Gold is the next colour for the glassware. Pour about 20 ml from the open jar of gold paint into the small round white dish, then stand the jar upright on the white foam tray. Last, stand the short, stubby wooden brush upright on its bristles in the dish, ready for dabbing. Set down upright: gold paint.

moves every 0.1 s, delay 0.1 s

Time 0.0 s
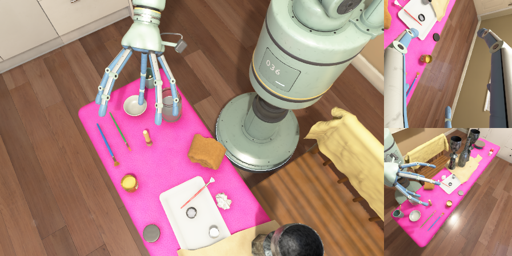C567 R463655328484561422408463490182t500400692i595469692m559581692r441581692l405469692e505571414

hold
R500501498501501500500t500506500i494502500m497495500r503495500l506502500
R500503496501502499500t500512500i489504500m493491500r507491500l511504500
R499506493503504498500t500511500i489504500m493491500r507491500l511504500
R497509490504506497500t500509500i490503500m494491500r506491500l510503500
R498510486505507497500t500506500i490503500m494491500r506491500l510503500
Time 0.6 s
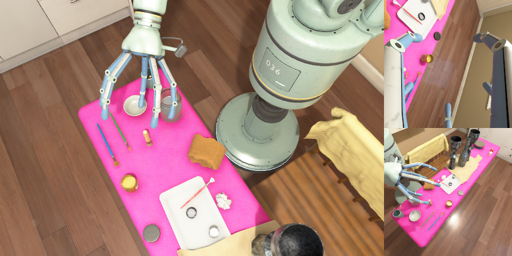C567 R463658325482564425406465493161t500413692i582473692m551570692r449570692l418473692e504571410

R497512485506508497500t500505500i490503500m494491500r506491500l510503500
R497512485506508498500t500505500i490503500m494491500r506491500l510503500
R498512484506508498500t500507500i490503500m494491500r506491500l510503500
R498512484506508498500t500508500i489503500m493491500r507491500l511503500
R498513484506508499500t500509500i489503500m493491500r507491500l511503500
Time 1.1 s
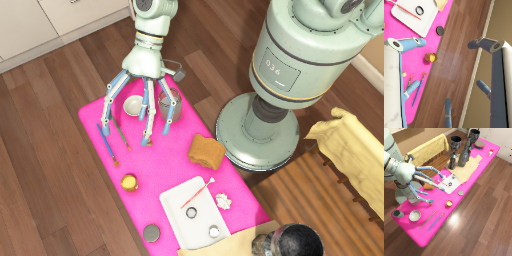C567 R461665318475572435405470503131t500424692i566479692m541556692r459556692l434479692e503569395

R498513484505509499500t500509500i489503500m493491500r507491500l511503500
R498512485505509499500t500509500i489504500m493491500r507491500l511504500
R498513484506508500500t500509500i489504500m493491500r507491500l511504500
R497513484506508500500t500509500i495501500m497496500r503496500l505501500
R497513484505508501500t500510500i495502500m497496500r503496500l505502500
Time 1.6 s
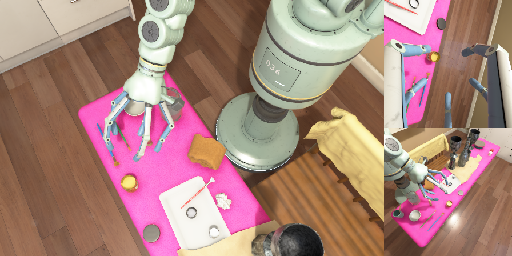C567 R459672311469578446405471513101t500437692i551483692m531543692r469543692l449483692e503569382

R498513484505507501500t500510500
R498513485506508501500t500499500i498501500l502501500
R497514485506508501500t500508499i485505498m491487498r509487498l515505498
R497514485505508502500t500503500i500500499m500499500r500499500l500500499
R497513486504508502500t500509499i493502499m495494499r505494499l507502499
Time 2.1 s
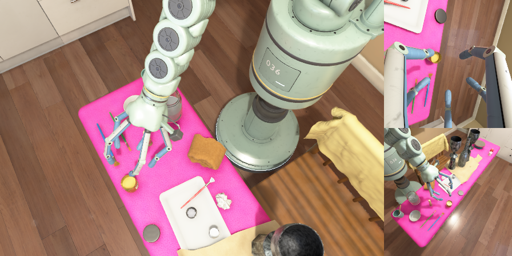C567 R457680303461583460408468524077t500449691i540487691m525534691r475534691l460487691e506571358

R497514487505508503500t500501500i508497501m505507501r495507501l492497501
R498516487505507503500
R498516487505507503500t500498500
R498515487504508503500e518515459
R498517487504508504500
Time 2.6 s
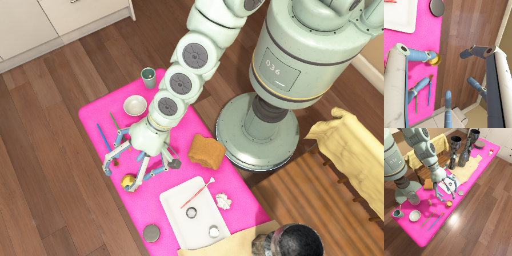C567 R455687298453583472413462532088t500450691i547485692m529540692r471541692l452485692e512575340

R498517489504508504500
R498515493504507504500
R499514495503506504500
R498511498502505503500
R499507498501503502500
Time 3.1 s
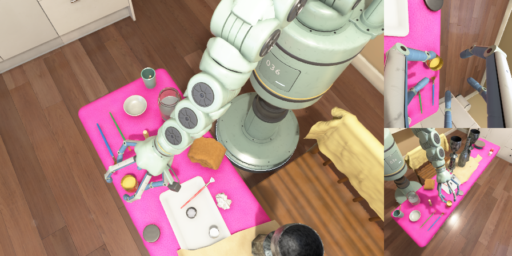C567 R454695295445582483420454540088t500450691i548485692m530541692r470541692l452485692e517585327

hold
R500502500
R500501500500500501500
hold
hold
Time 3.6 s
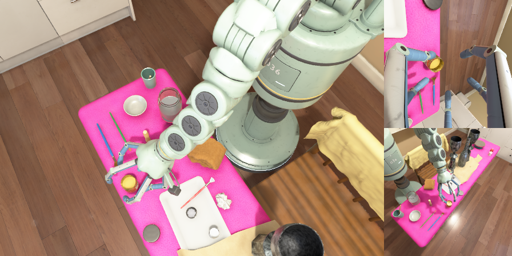C567 R454697294443581485422453541088t500450691i548485692m530541692r470541692l452485692e518588324

hold
R498505501t500503501i497501500m498497500r502497500l503501500
R497511502t500505501i495502500m497496500r503496500l505502500
R496522504t500505500m497496500r503496500
R495529505t500506500i495502500m497496500r503496500l505502500
R495530504t500502499i498501499m499498499r501498499l502501499
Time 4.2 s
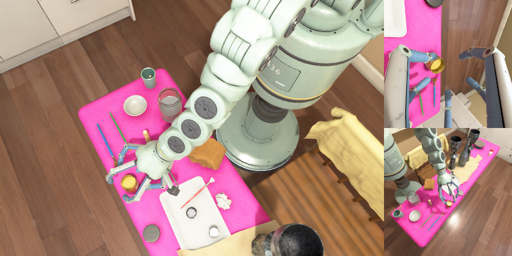C567 R453703296443581485422453541079t500455692i543486692m527537692r473537692l457486692e516595324

R496525502t500510498i487504497m492489497r508488497l513504497
R497520502t500502500i498501500m499498500r501498500l502501500
R498514500500500500500t500507499i492503499m495493499r505493499l508503499
R498510500t500497501i505499502m503504502r497504502l495499502
R499508500i503499501l497499501
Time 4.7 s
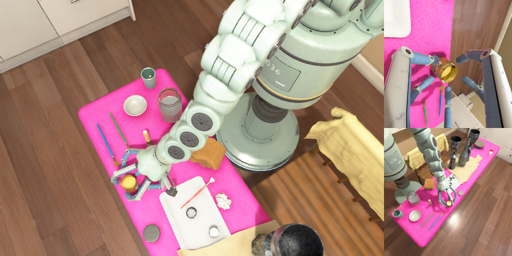C567 R451714297443581485422453541064t500461691i536488691m522531691r478531691l464488691e514603323

R499507501t500496501m503504501r497504501
R500506501
R500504500
hold
hold
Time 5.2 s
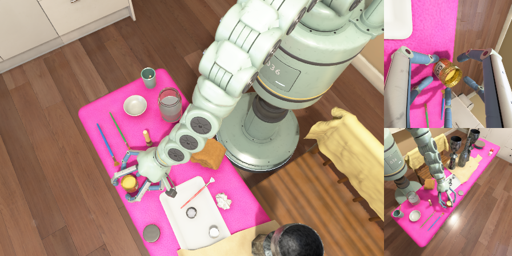C567 R451717297443581485422453541070t500459691i539487692m524533692r476533692l461487692e513606323

hold
Rt500505500i495502500m497496500r503496500l505502500
hold
Rt500505500m497496500r503496500
Rt500505500i495502500m497496500r503496500l505502500
Rt500505500i495502500m497496500r503496500l505502500
Rt500505500i495502500m497496500r503496500l505502500
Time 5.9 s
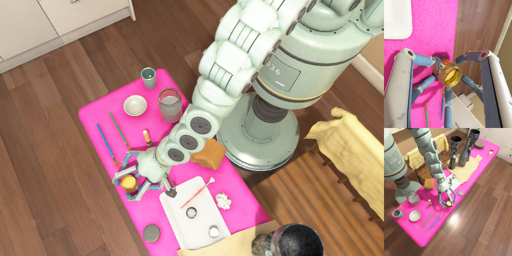C567 R451717297443581485422453541056t500466691i532490692m520528692r480528692l468490692e513606323

Rt500505500i495502500m497496500r503496500l505502500
Rt500499500i495502500m500499500r503496500l505502500
Rt500499500i495502500r503496500l501500500
Ri499500500r503496500
Rr503496500
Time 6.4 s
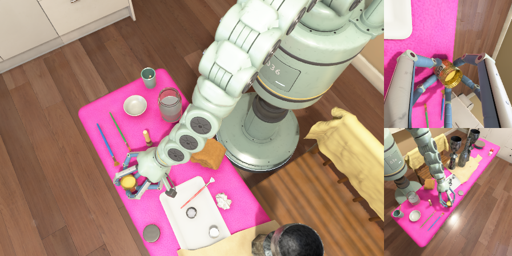C567 R451717297443581485422453541050t500468692i527491692m520527692r484522692l471491692e513606323

Rt500504499i494502498m496494498r503496498l507502498
Rt500509497i487504496m492489496r506491496l513504496
hold
Rt500507498
Rt500505499m494492498
hold
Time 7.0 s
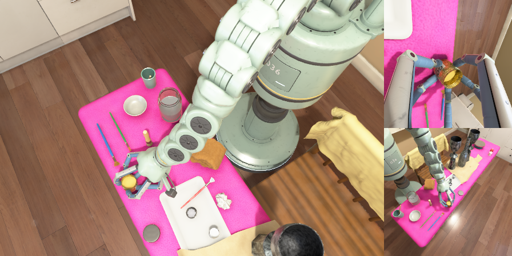C567 R451717297443581485422453541045t500470691i526492691m518525691r485521691l473491691e513606323

hold
R500495500i489504497
R499489501
R497482504499500500500
R495477507498500499500m495494498r506491497l508503498
R493474512496501498500
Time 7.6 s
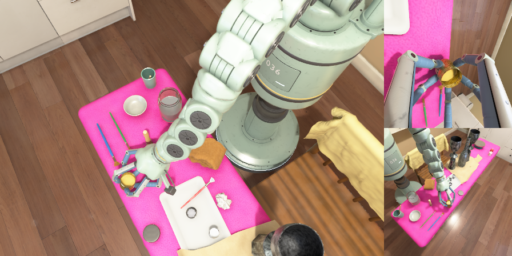C567 R450712298443581485422453541043t500472691i526492692m517523691r485521691l475492691e513602324

R491474516493502497500
R491478520492503496500l508503498
R492482520492503495500t500505499i488504497m494492498l510503498
R494487517492502494500e473483539
R496490516492502494500
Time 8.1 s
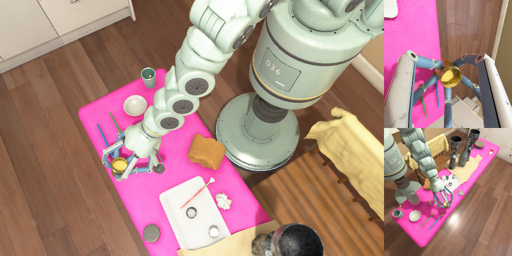C567 R446700306448582476421464550042t500472691i526492692m517523691r485521691l475492691e509590335

R495489519492502494500t500506498i487504496m494492497l510503497
R493487525490503492500
R492487532489504490500
R493489538488505488500
R495491539489505487500
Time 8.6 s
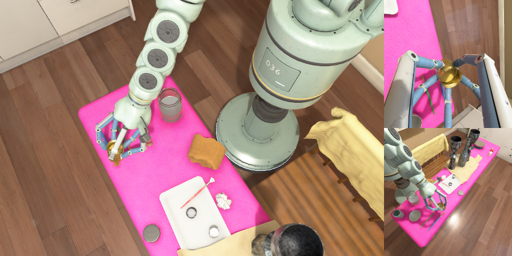C567 R443694318458584464420485559042t500473691i526492692m517523691r485521691l475492691e497584362

R497495540491505486500
R499498541492505486500
R502502542493505486500
R505506543494505485500
R509509543495505486500
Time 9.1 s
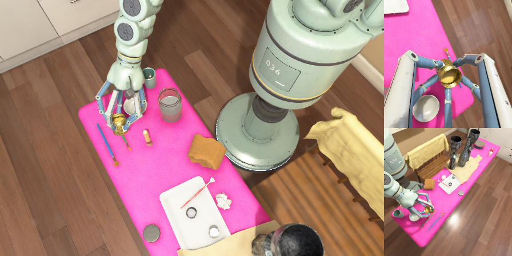C567 R444693339475585454426514566042t500473690i526492692m517523691r485521691l475492691e492584388

R511511541497504488500
R512512536499502492500
R512511528500501495500
R509508520500501498500
R506505512
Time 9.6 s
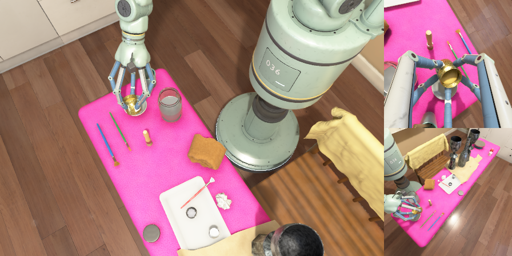C567 R451699357486586451433528569042t500473690i526492692m517523691r485521691l475492691e490588404

R502503505
hold
hold
R500499500
hold
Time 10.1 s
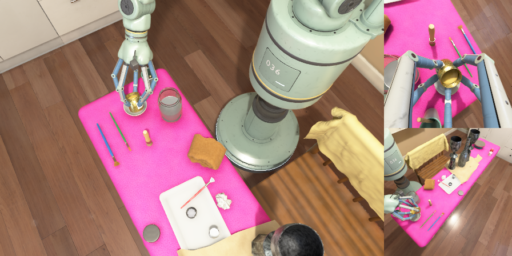C567 R452700359486586452433528569042t500473690i526492692m517523691r485521691l475492691e491588407

hold
hold
R498500500497504497500
R497499500494509494500
R497498501493510493500
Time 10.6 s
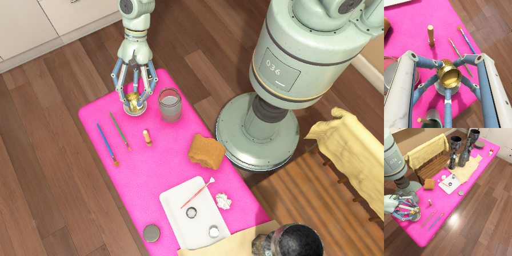C567 R451700359487586450437532571042t500473690i526492692m517523691r485521691l475492691e490589407

R499498500493508494500
R498498500493507495500
R498498500492507495500
R498498502489507494500
R498499503487508493500
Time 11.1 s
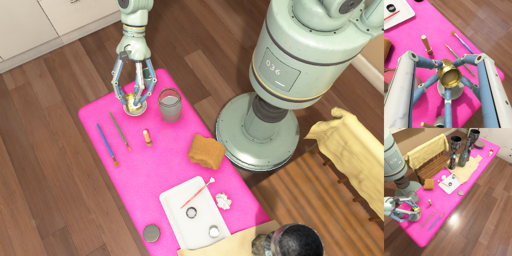C567 R450698359488578439453550573042t500473690i526492692m517523691r485521691l475492691e490594412

R499500503485506492500
R497498503485504494500e493524510
R498499502488502496500
R499499502492501497500
R500500501495500498500
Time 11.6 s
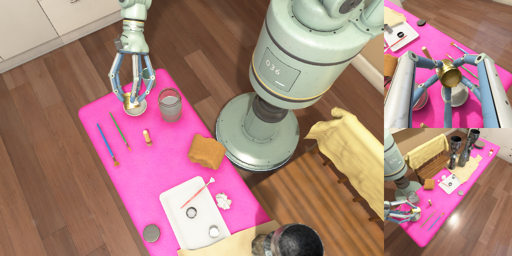C567 R449697359490565425464568563042t500473690i526492692m517523691r485521691l475492691e489603416

R500500501496500499500
R499499502497500500500
R500499501497500499500
R500500501497500499500
R500501500497500499500
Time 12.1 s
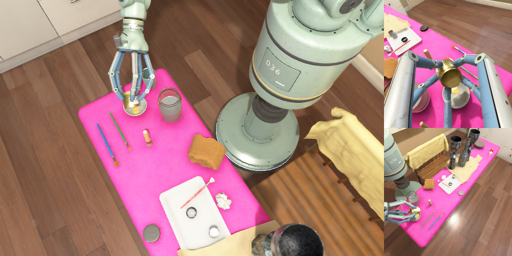C567 R449696359492560420465573559042t500473690i526492692m517523691r485521691l475492691e488608417

R501501501498500499500
R500500501498500499500
R500499501497500499500
R500500500497500499500
R499499500497500499500
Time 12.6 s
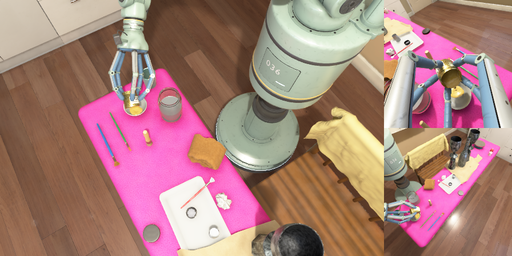C567 R450696359493556418467577555042t500473690i526492692m517523691r485521691l475492691e487611417

R499500501497500499500
R499500501497500499500
R501501501497500499500
R501500500497500499500
R500500500497500499500
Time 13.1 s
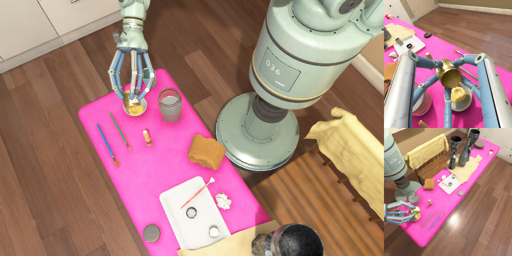C567 R449696360494552415468580551042t500473690i526492692m517523691r485521691l475492691e486614418

R499499501497500499500
R499500501497500499500
R500500501497500499500
R500500501497499499500
R500500501498499499500
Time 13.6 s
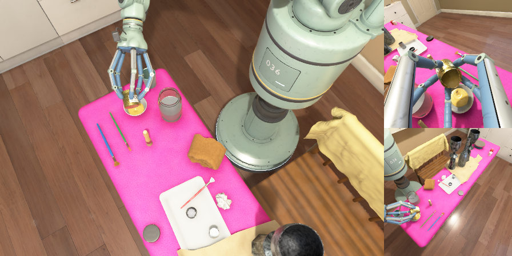C567 R449695360496547412470583546042t500473690i526492692m517523691r485521691l475492691e485619419

R499500501498500499500
R500500500498500499500
R500500501
R500500500499500500500
hold
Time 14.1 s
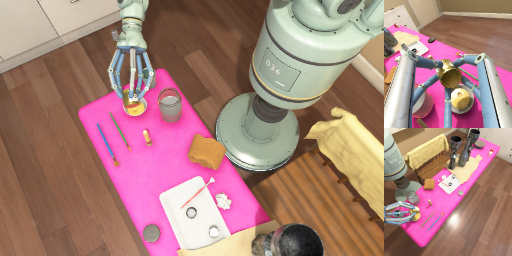C567 R449695360497546411471585544042t500473690i526492692m517523691r485521691l475492691e485621420

hold
hold
hold
hold
R500500499503500501500
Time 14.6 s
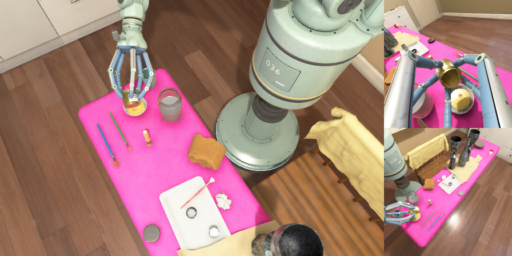C567 R449695360496545411471585544042t500473690i526492692m517523691r485521691l475492691e485621420

R500500498506501502500
R501499497511501504500
R501500497515501505500
R502501496517500506500e508460494
R502502495518499507500
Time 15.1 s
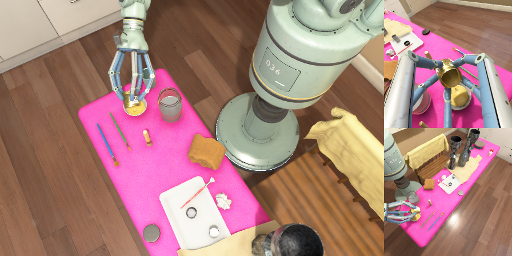C567 R450697359492559420467574558042t500473690i526492692m517523691r485521691l475492691e487611417

R502501496518497507500
R502500495518496507500
R501500497518495507500
R502501498516493507500
R502502498513489506500
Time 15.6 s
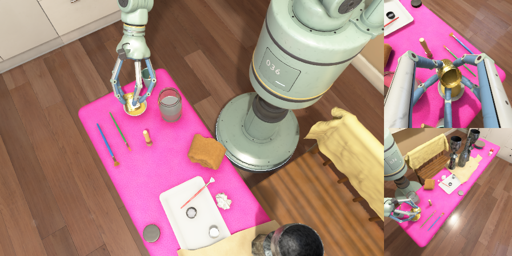C567 R450698358487581443452545575042t500473690i526492692m517523691r485521691l475492691e490592410

R501502501511487505500
R502501502507484503500
R502499500503482502500
R500494492500482504500
R500489485498483506500
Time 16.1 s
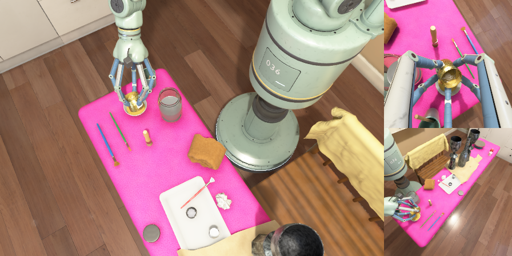C567 R451698358496586449429533562042t500473690i526492692m517523691r485521691l475492691e486589404

R501487480497483507500
R499487479497483507500
R500487478497483508500
R503488477497483508500
R504489477497483508500
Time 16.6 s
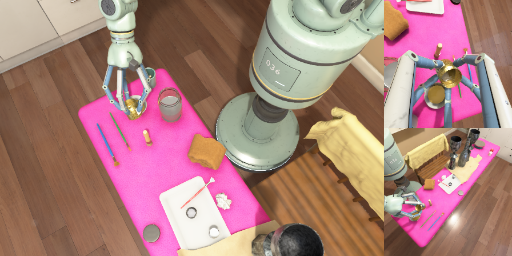C567 R452692348500584445411525538042t500473690i526492692m517523691r485521691l475492691e486587399

R504490476497483508500
R505491475497483508500
R507492474497483509500
R508493474497484509500
R509494473497484510500
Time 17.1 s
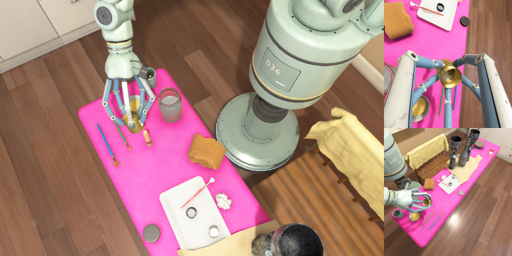C567 R455687334505581442401512507042t500473690i526492692m517523691r485521691l475492691e486586391

R510495472498484510500
R512496471499484510500
R514497469499485511500
R515499468499485512500
R516500466500486512500
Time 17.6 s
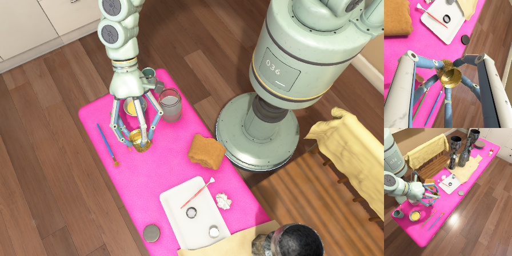C567 R462685319507581442403493479042t500473690i526492692m517523691r485521691l475492691e488584382

R517501465501486512500
R520504464502487512500
R522506464503487513500
R523508462504488513500
R525509460505489512500
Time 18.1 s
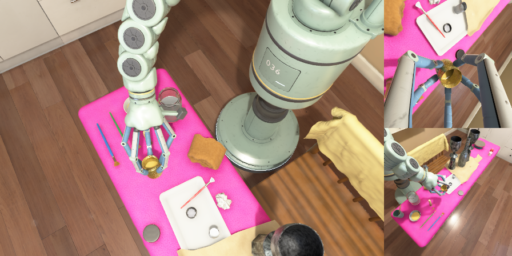C567 R471687301502584446415473455042t500473690i526492692m517523691r485521691l475492691e494581367

R528512458506490511500
R529515457506491510500
R529519457505492509500
R530522457504494507500
R529525459502496505500
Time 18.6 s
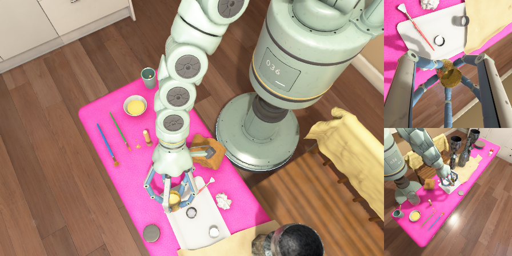C567 R486696279496589454430465438042t500473690i526492692m517523691r485521691l475492691e506582342

R528528462501498503500
R522527469
R517526477
R511521485
R507517490
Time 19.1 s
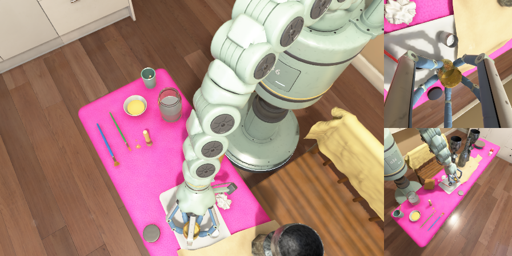C567 R498710262494590456433464435042t500473690i526492692m517523691r485521691l475492691e518596321

R504513494
R503511497
R501509499
R501508499
R501505500
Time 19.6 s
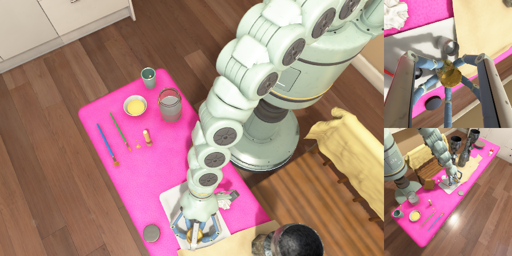C567 R499716260494589456433463436042t500473690i526492692m517523691r485521691l475492691e520601319

hold
hold
hold
hold
hold
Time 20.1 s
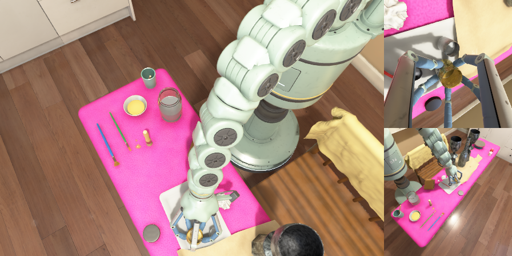C567 R499716260493589455433463436042t500473690i526492692m517524691r485521691l475492691e520602319

hold
hold
R500500500500500500500
hold
hold
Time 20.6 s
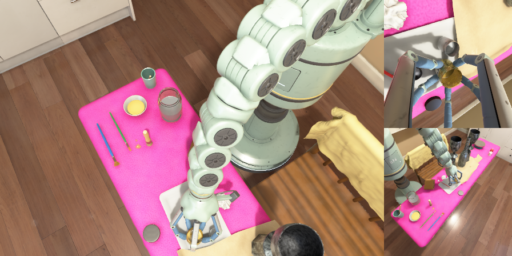C567 R499716260493589455433463436042t500473690i526492692m517524691r485521691l475492691e520602319

hold
R500500500
hold
hold
hold
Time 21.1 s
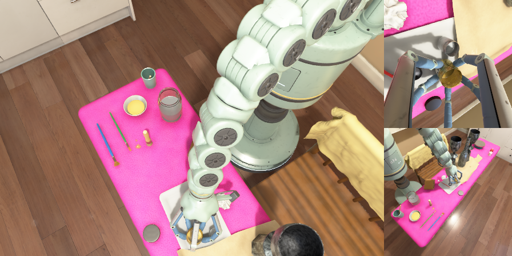C567 R499716260493589456433463436042t500473690i526492692m517524691r485521691l475492691e520601319

hold
Rt500502500i494503499m497496499r504495499l505502499
Rt500501500i500500501m500500501r500500501l500500501
Rt500499500i501500500m501501500r499501500l499500500
Rt500498500i501500500l499500500
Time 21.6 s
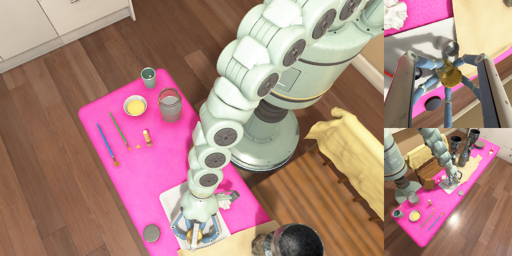C567 R499716260493589456433463436044t500472691i527491693m518525692r484522692l474492692e520601319

Rt500497500i502499499m501501499r499501499l498499499
Rt500497500i503499500m501502500r498502500l497499500
Rt500492500i509497499m505506500r494508500l490497500
hold
Rt500495501m503504500
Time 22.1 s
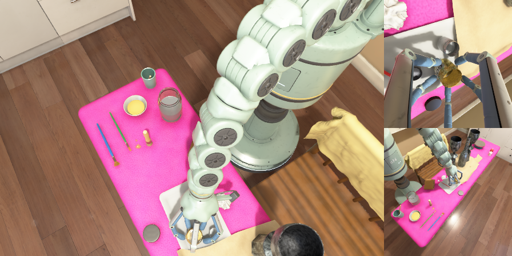C567 R499716260493589455433463436057t500465691i533489692m521529691r480527691l468490692e520602319

Ri501500500
R500498500
R500494501t500499500
R498487506
R494479513
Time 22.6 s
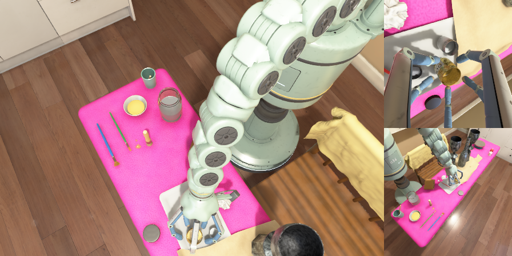C567 R499714260493589455433463436064t500462692i536488692m523531691r478530691l464488692e520600319

R488477522502501502500
R483480532505502507500
R481485539508504511500
R481488542509505514500
R481491543510506515500
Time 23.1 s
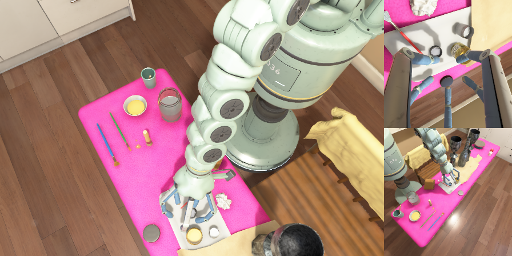C567 R491704276481591462435460436064t500462691i536488692m523531691r478530691l464488692e518587326

R481491544510506515500
R480491545510506514500
R479491545509506514500
R480490546509506515500
R480491547509506515500
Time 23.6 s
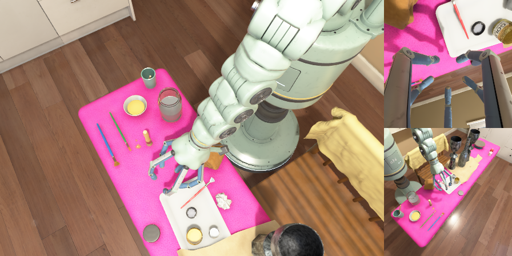C567 R478698302453586480441453435064t500462691i536488692m523531691r478530691l464488692e533581325

R479490546509506513500
R478490547508506512500
R479489544505504509500
R481490539503502505500
R484493531
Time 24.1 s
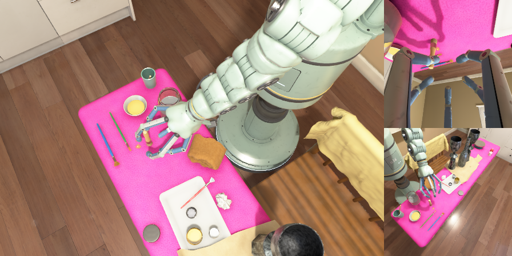C567 R468693324439579492444450434064t500462691i536488692m523531691r478530691l464488692e537583326

R490496520
R495499511501501501500e492498508
Re497500502
R499500501
hold
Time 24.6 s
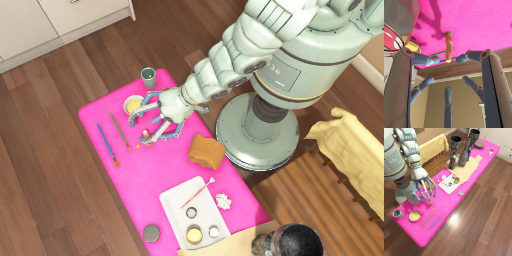C567 R464691332438578493444450434064t500462691i536488692m523531691r478530691l464488692e530580333

hold
R500504499t500503500i497501500m498498500r502498500l503501500
R500509499t500508500i492503500m495493500r505493500l508503500
R500517499t500501500i498501500m499498500r501498500l502501500
R500522499499500500500t500506499i492503498m495493498r505493498l509503498
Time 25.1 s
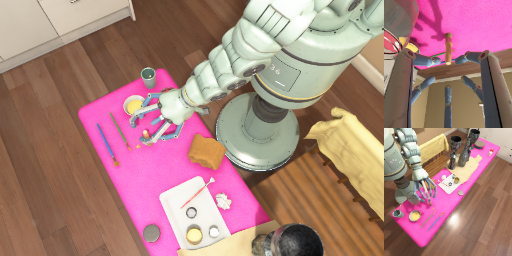C567 R463694332437578494444450434054t500467692i531490692m520527691r481526691l468490692e529582332

R500523499t500502500i498501500m499498500r501499500l502501500
R500521501t500505500i496501500m498497500r502497500l504501500
R500515501t500504500i498501501m498498501r501498501l502501501
R499509500499500501500t500504499i495502499m497496499r503496499l506502499
R500506500t500509497i487504496m492489496r508489496l513504496
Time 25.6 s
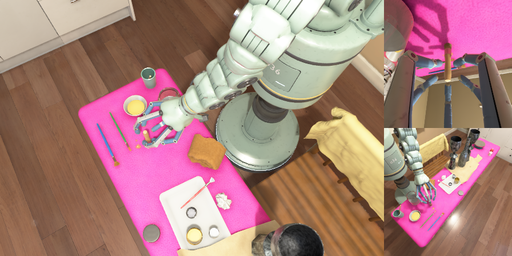C567 R463704332437578493444449434045t500472691i526491691m517523691r483523691l473491691e525592331

R501506501t500501500i498501500m499499500r501499500l502501500
Rt500504500i494502499m497495499r503495499l505502499
Rt500496502i508498503m504505503r496506503l493498503
hold
hold
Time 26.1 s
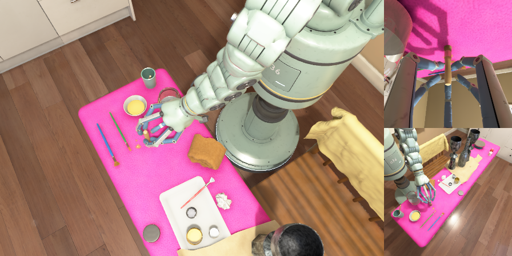C567 R463706332437577493444448435035t500475691i522493691m514519691r486519691l478493691e524594331

hold
Rm498497501l503501501
hold
hold
Rm498497501l503501501
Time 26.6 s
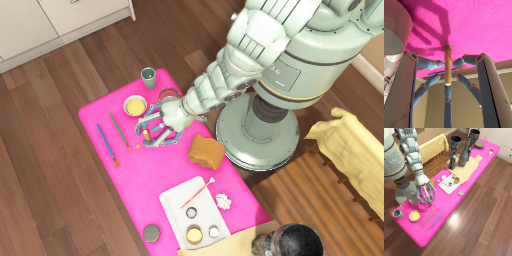C567 R463706332437577493444448435039t500473691i526492692m514519693r484522692l478493693e524594331

Rm498497501l503501501
Rl503501501
Rm497497500l504501500
Rm497496500l505502500
Rm497496500l505502499
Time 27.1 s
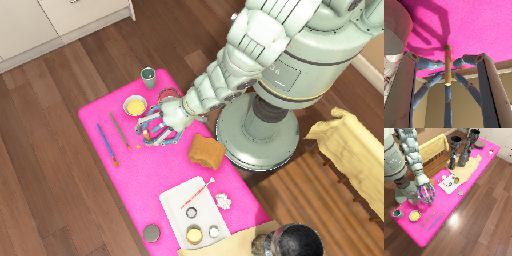C567 R463706332437577493444448435036t500473691i526492692m511515693r484522692l482494694e524594331

Rm497496499l506502499
Rm496495499l506502499
Rm496495499l506502499
Rl506502499
Rm496494498l507502498
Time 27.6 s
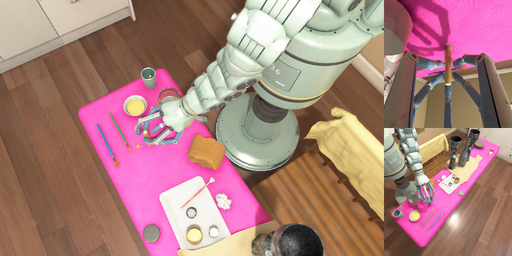C567 R463706332437577493444448435032t500473691i526492692m508511694r484522692l488496693e524594331

Rm495493497l508503497
hold
hold
R500496500
R499490500
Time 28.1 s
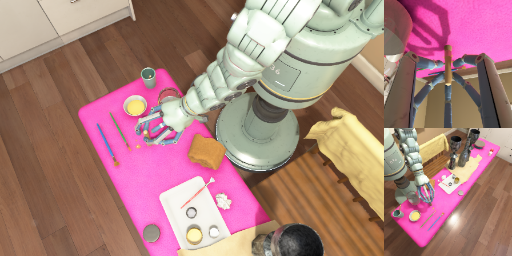C567 R463706332437577493444448435032t500473691i526492692m507510694r484522692l489496693e524594331

R497481502500499500500
R495474505500498500500
R490471510500493500500
R486473516501487500500
R483479521500483500500
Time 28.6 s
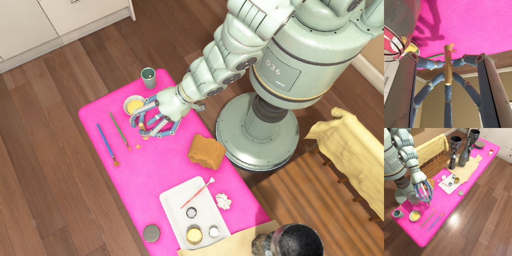C567 R460694335438577488449449431032t500473691i526492692m507510694r484522692l489496693e523584337

R484486524500481500500
R484492525500481500500
R483495526500481500500
R485499528499481500500
R487504530499481500500
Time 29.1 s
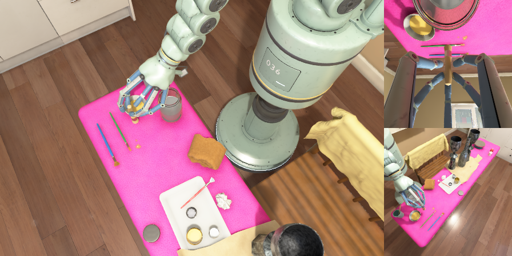C567 R452689346445578469475449418032t500473691i526492692m507510694r484522692l489496693e507576369

R490509531499482500500
R492513531500483500500
R496516529500488501500
R501517525501493500500
R503514515
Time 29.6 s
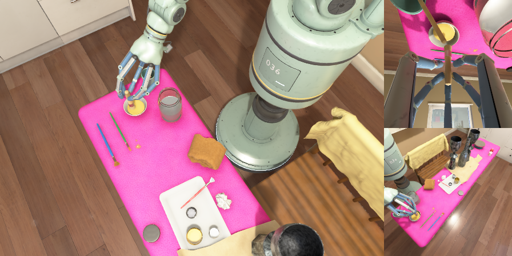C567 R449694361455577455498448414032t500473691i526492692m507510694r484522692l489496693e496582405

R502510509
R502505504
hold
R500500500
hold
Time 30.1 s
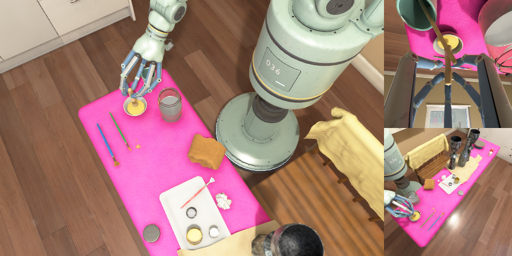C567 R449698365456578455499449414032t500473691i526492692m507510694r484522692l489496693e495586410

hold
R500503500499500501500
R499506500
R499509501498501501500
R499510500
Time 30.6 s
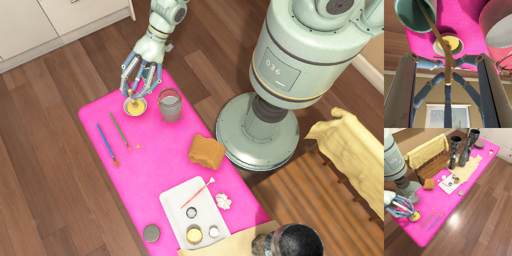C567 R449700365456577454499448415032t500473691i526492692m507510694r484522692l489496693e494588410

R500509500499501501500
R500508500
R501506501
R501505501
R500504500
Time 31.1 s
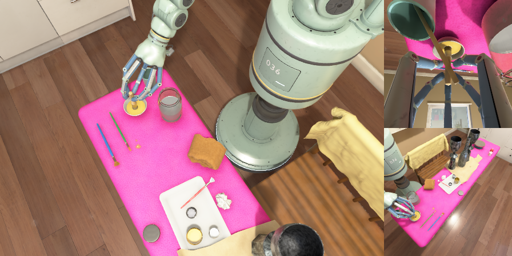C567 R449704365454576453499447415032t500473691i526492692m507510694r484522692l489496693e493593410

R500503500499500500500
R500502500
hold
hold
Rm497496498l504501498
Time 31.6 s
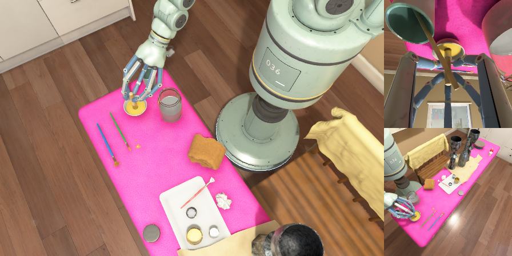C567 R449705365454575453499446416032t500473691i526492692m507510694r484522692l489496693e492594411

Rm499499500l501500500
Rm500501500l499500500
Rt500498500i502499500m501501500r499501500l499500500
Rt500497500i503499500m501502500r498502500l499500500
Rt500496500i503499500m502502500r498503500l498499500
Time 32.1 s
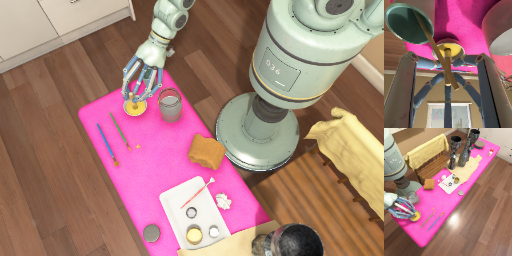C567 R449705365454575453498446416035t500471691i527491692m508512694r484523692l487496693e492594411

Rt500495500i505498500m504505499r497505500l494498499
Rt500497500i502499500m505507499r498502500l491497499
Rt500500501i500500499m507510498r500500499l488496499
Rt500503500i497501500m506508499r502497500l489497499
R500499500t500503500i497501500l493498499
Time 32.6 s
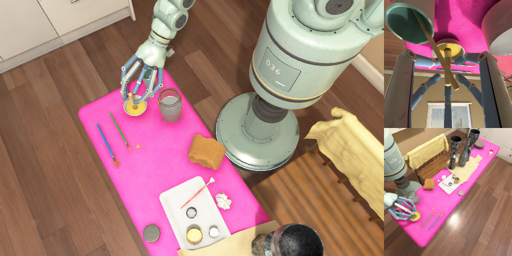C567 R449705365454575453498446416047t500468692i530490691m515520692r481526691l476492692e492594411

R500495500
R500491500t500501500
R500486500
R501482501
R503474503
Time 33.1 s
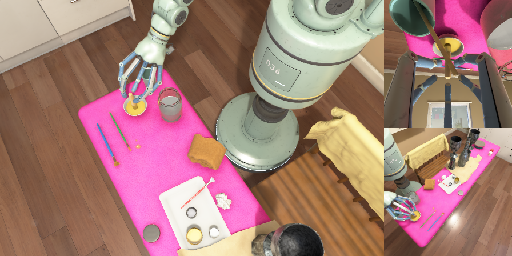C567 R449700365454575453498446416046t500471692i528491692m517524692r483523692l472491691e494591411

R504467505
R506468507
R509475508
R508483507
R506489505
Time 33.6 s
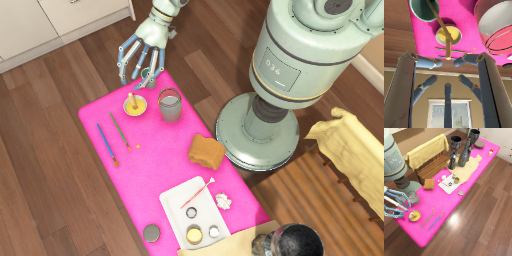C567 R452685368454575453498446416046t500471692i528491692m517524692r483523692l472491691e501577415

R503495503
hold
hold
hold
hold
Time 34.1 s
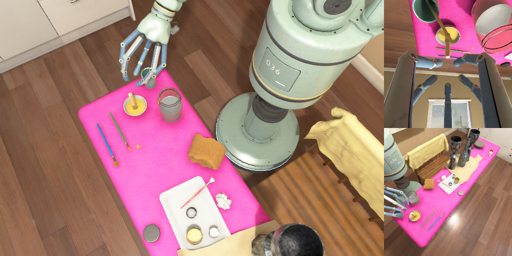C567 R454684369454575453498446416046t500471692i528491692m517524692r483523692l472491691e503575417

hold
hold
hold
hold
hold
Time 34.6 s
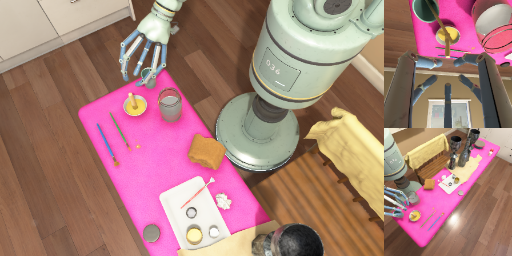C567 R454684369454575453498446416046t500471692i528491692m517524692r483523692l472491691e503575417

hold
hold
hold
hold
hold
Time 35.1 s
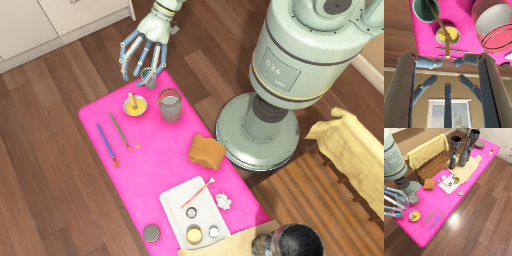C567 R454684369454575453498446416046t500471692i528491692m517524692r483523692l472491691e503575417

hold
hold
hold
hold
hold
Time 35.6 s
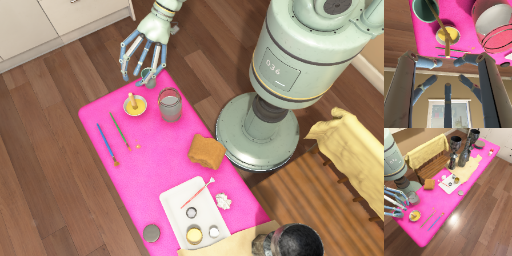C567 R454684369454575453498446416046t500471692i528491692m517524692r483523692l472491691e503575417

done
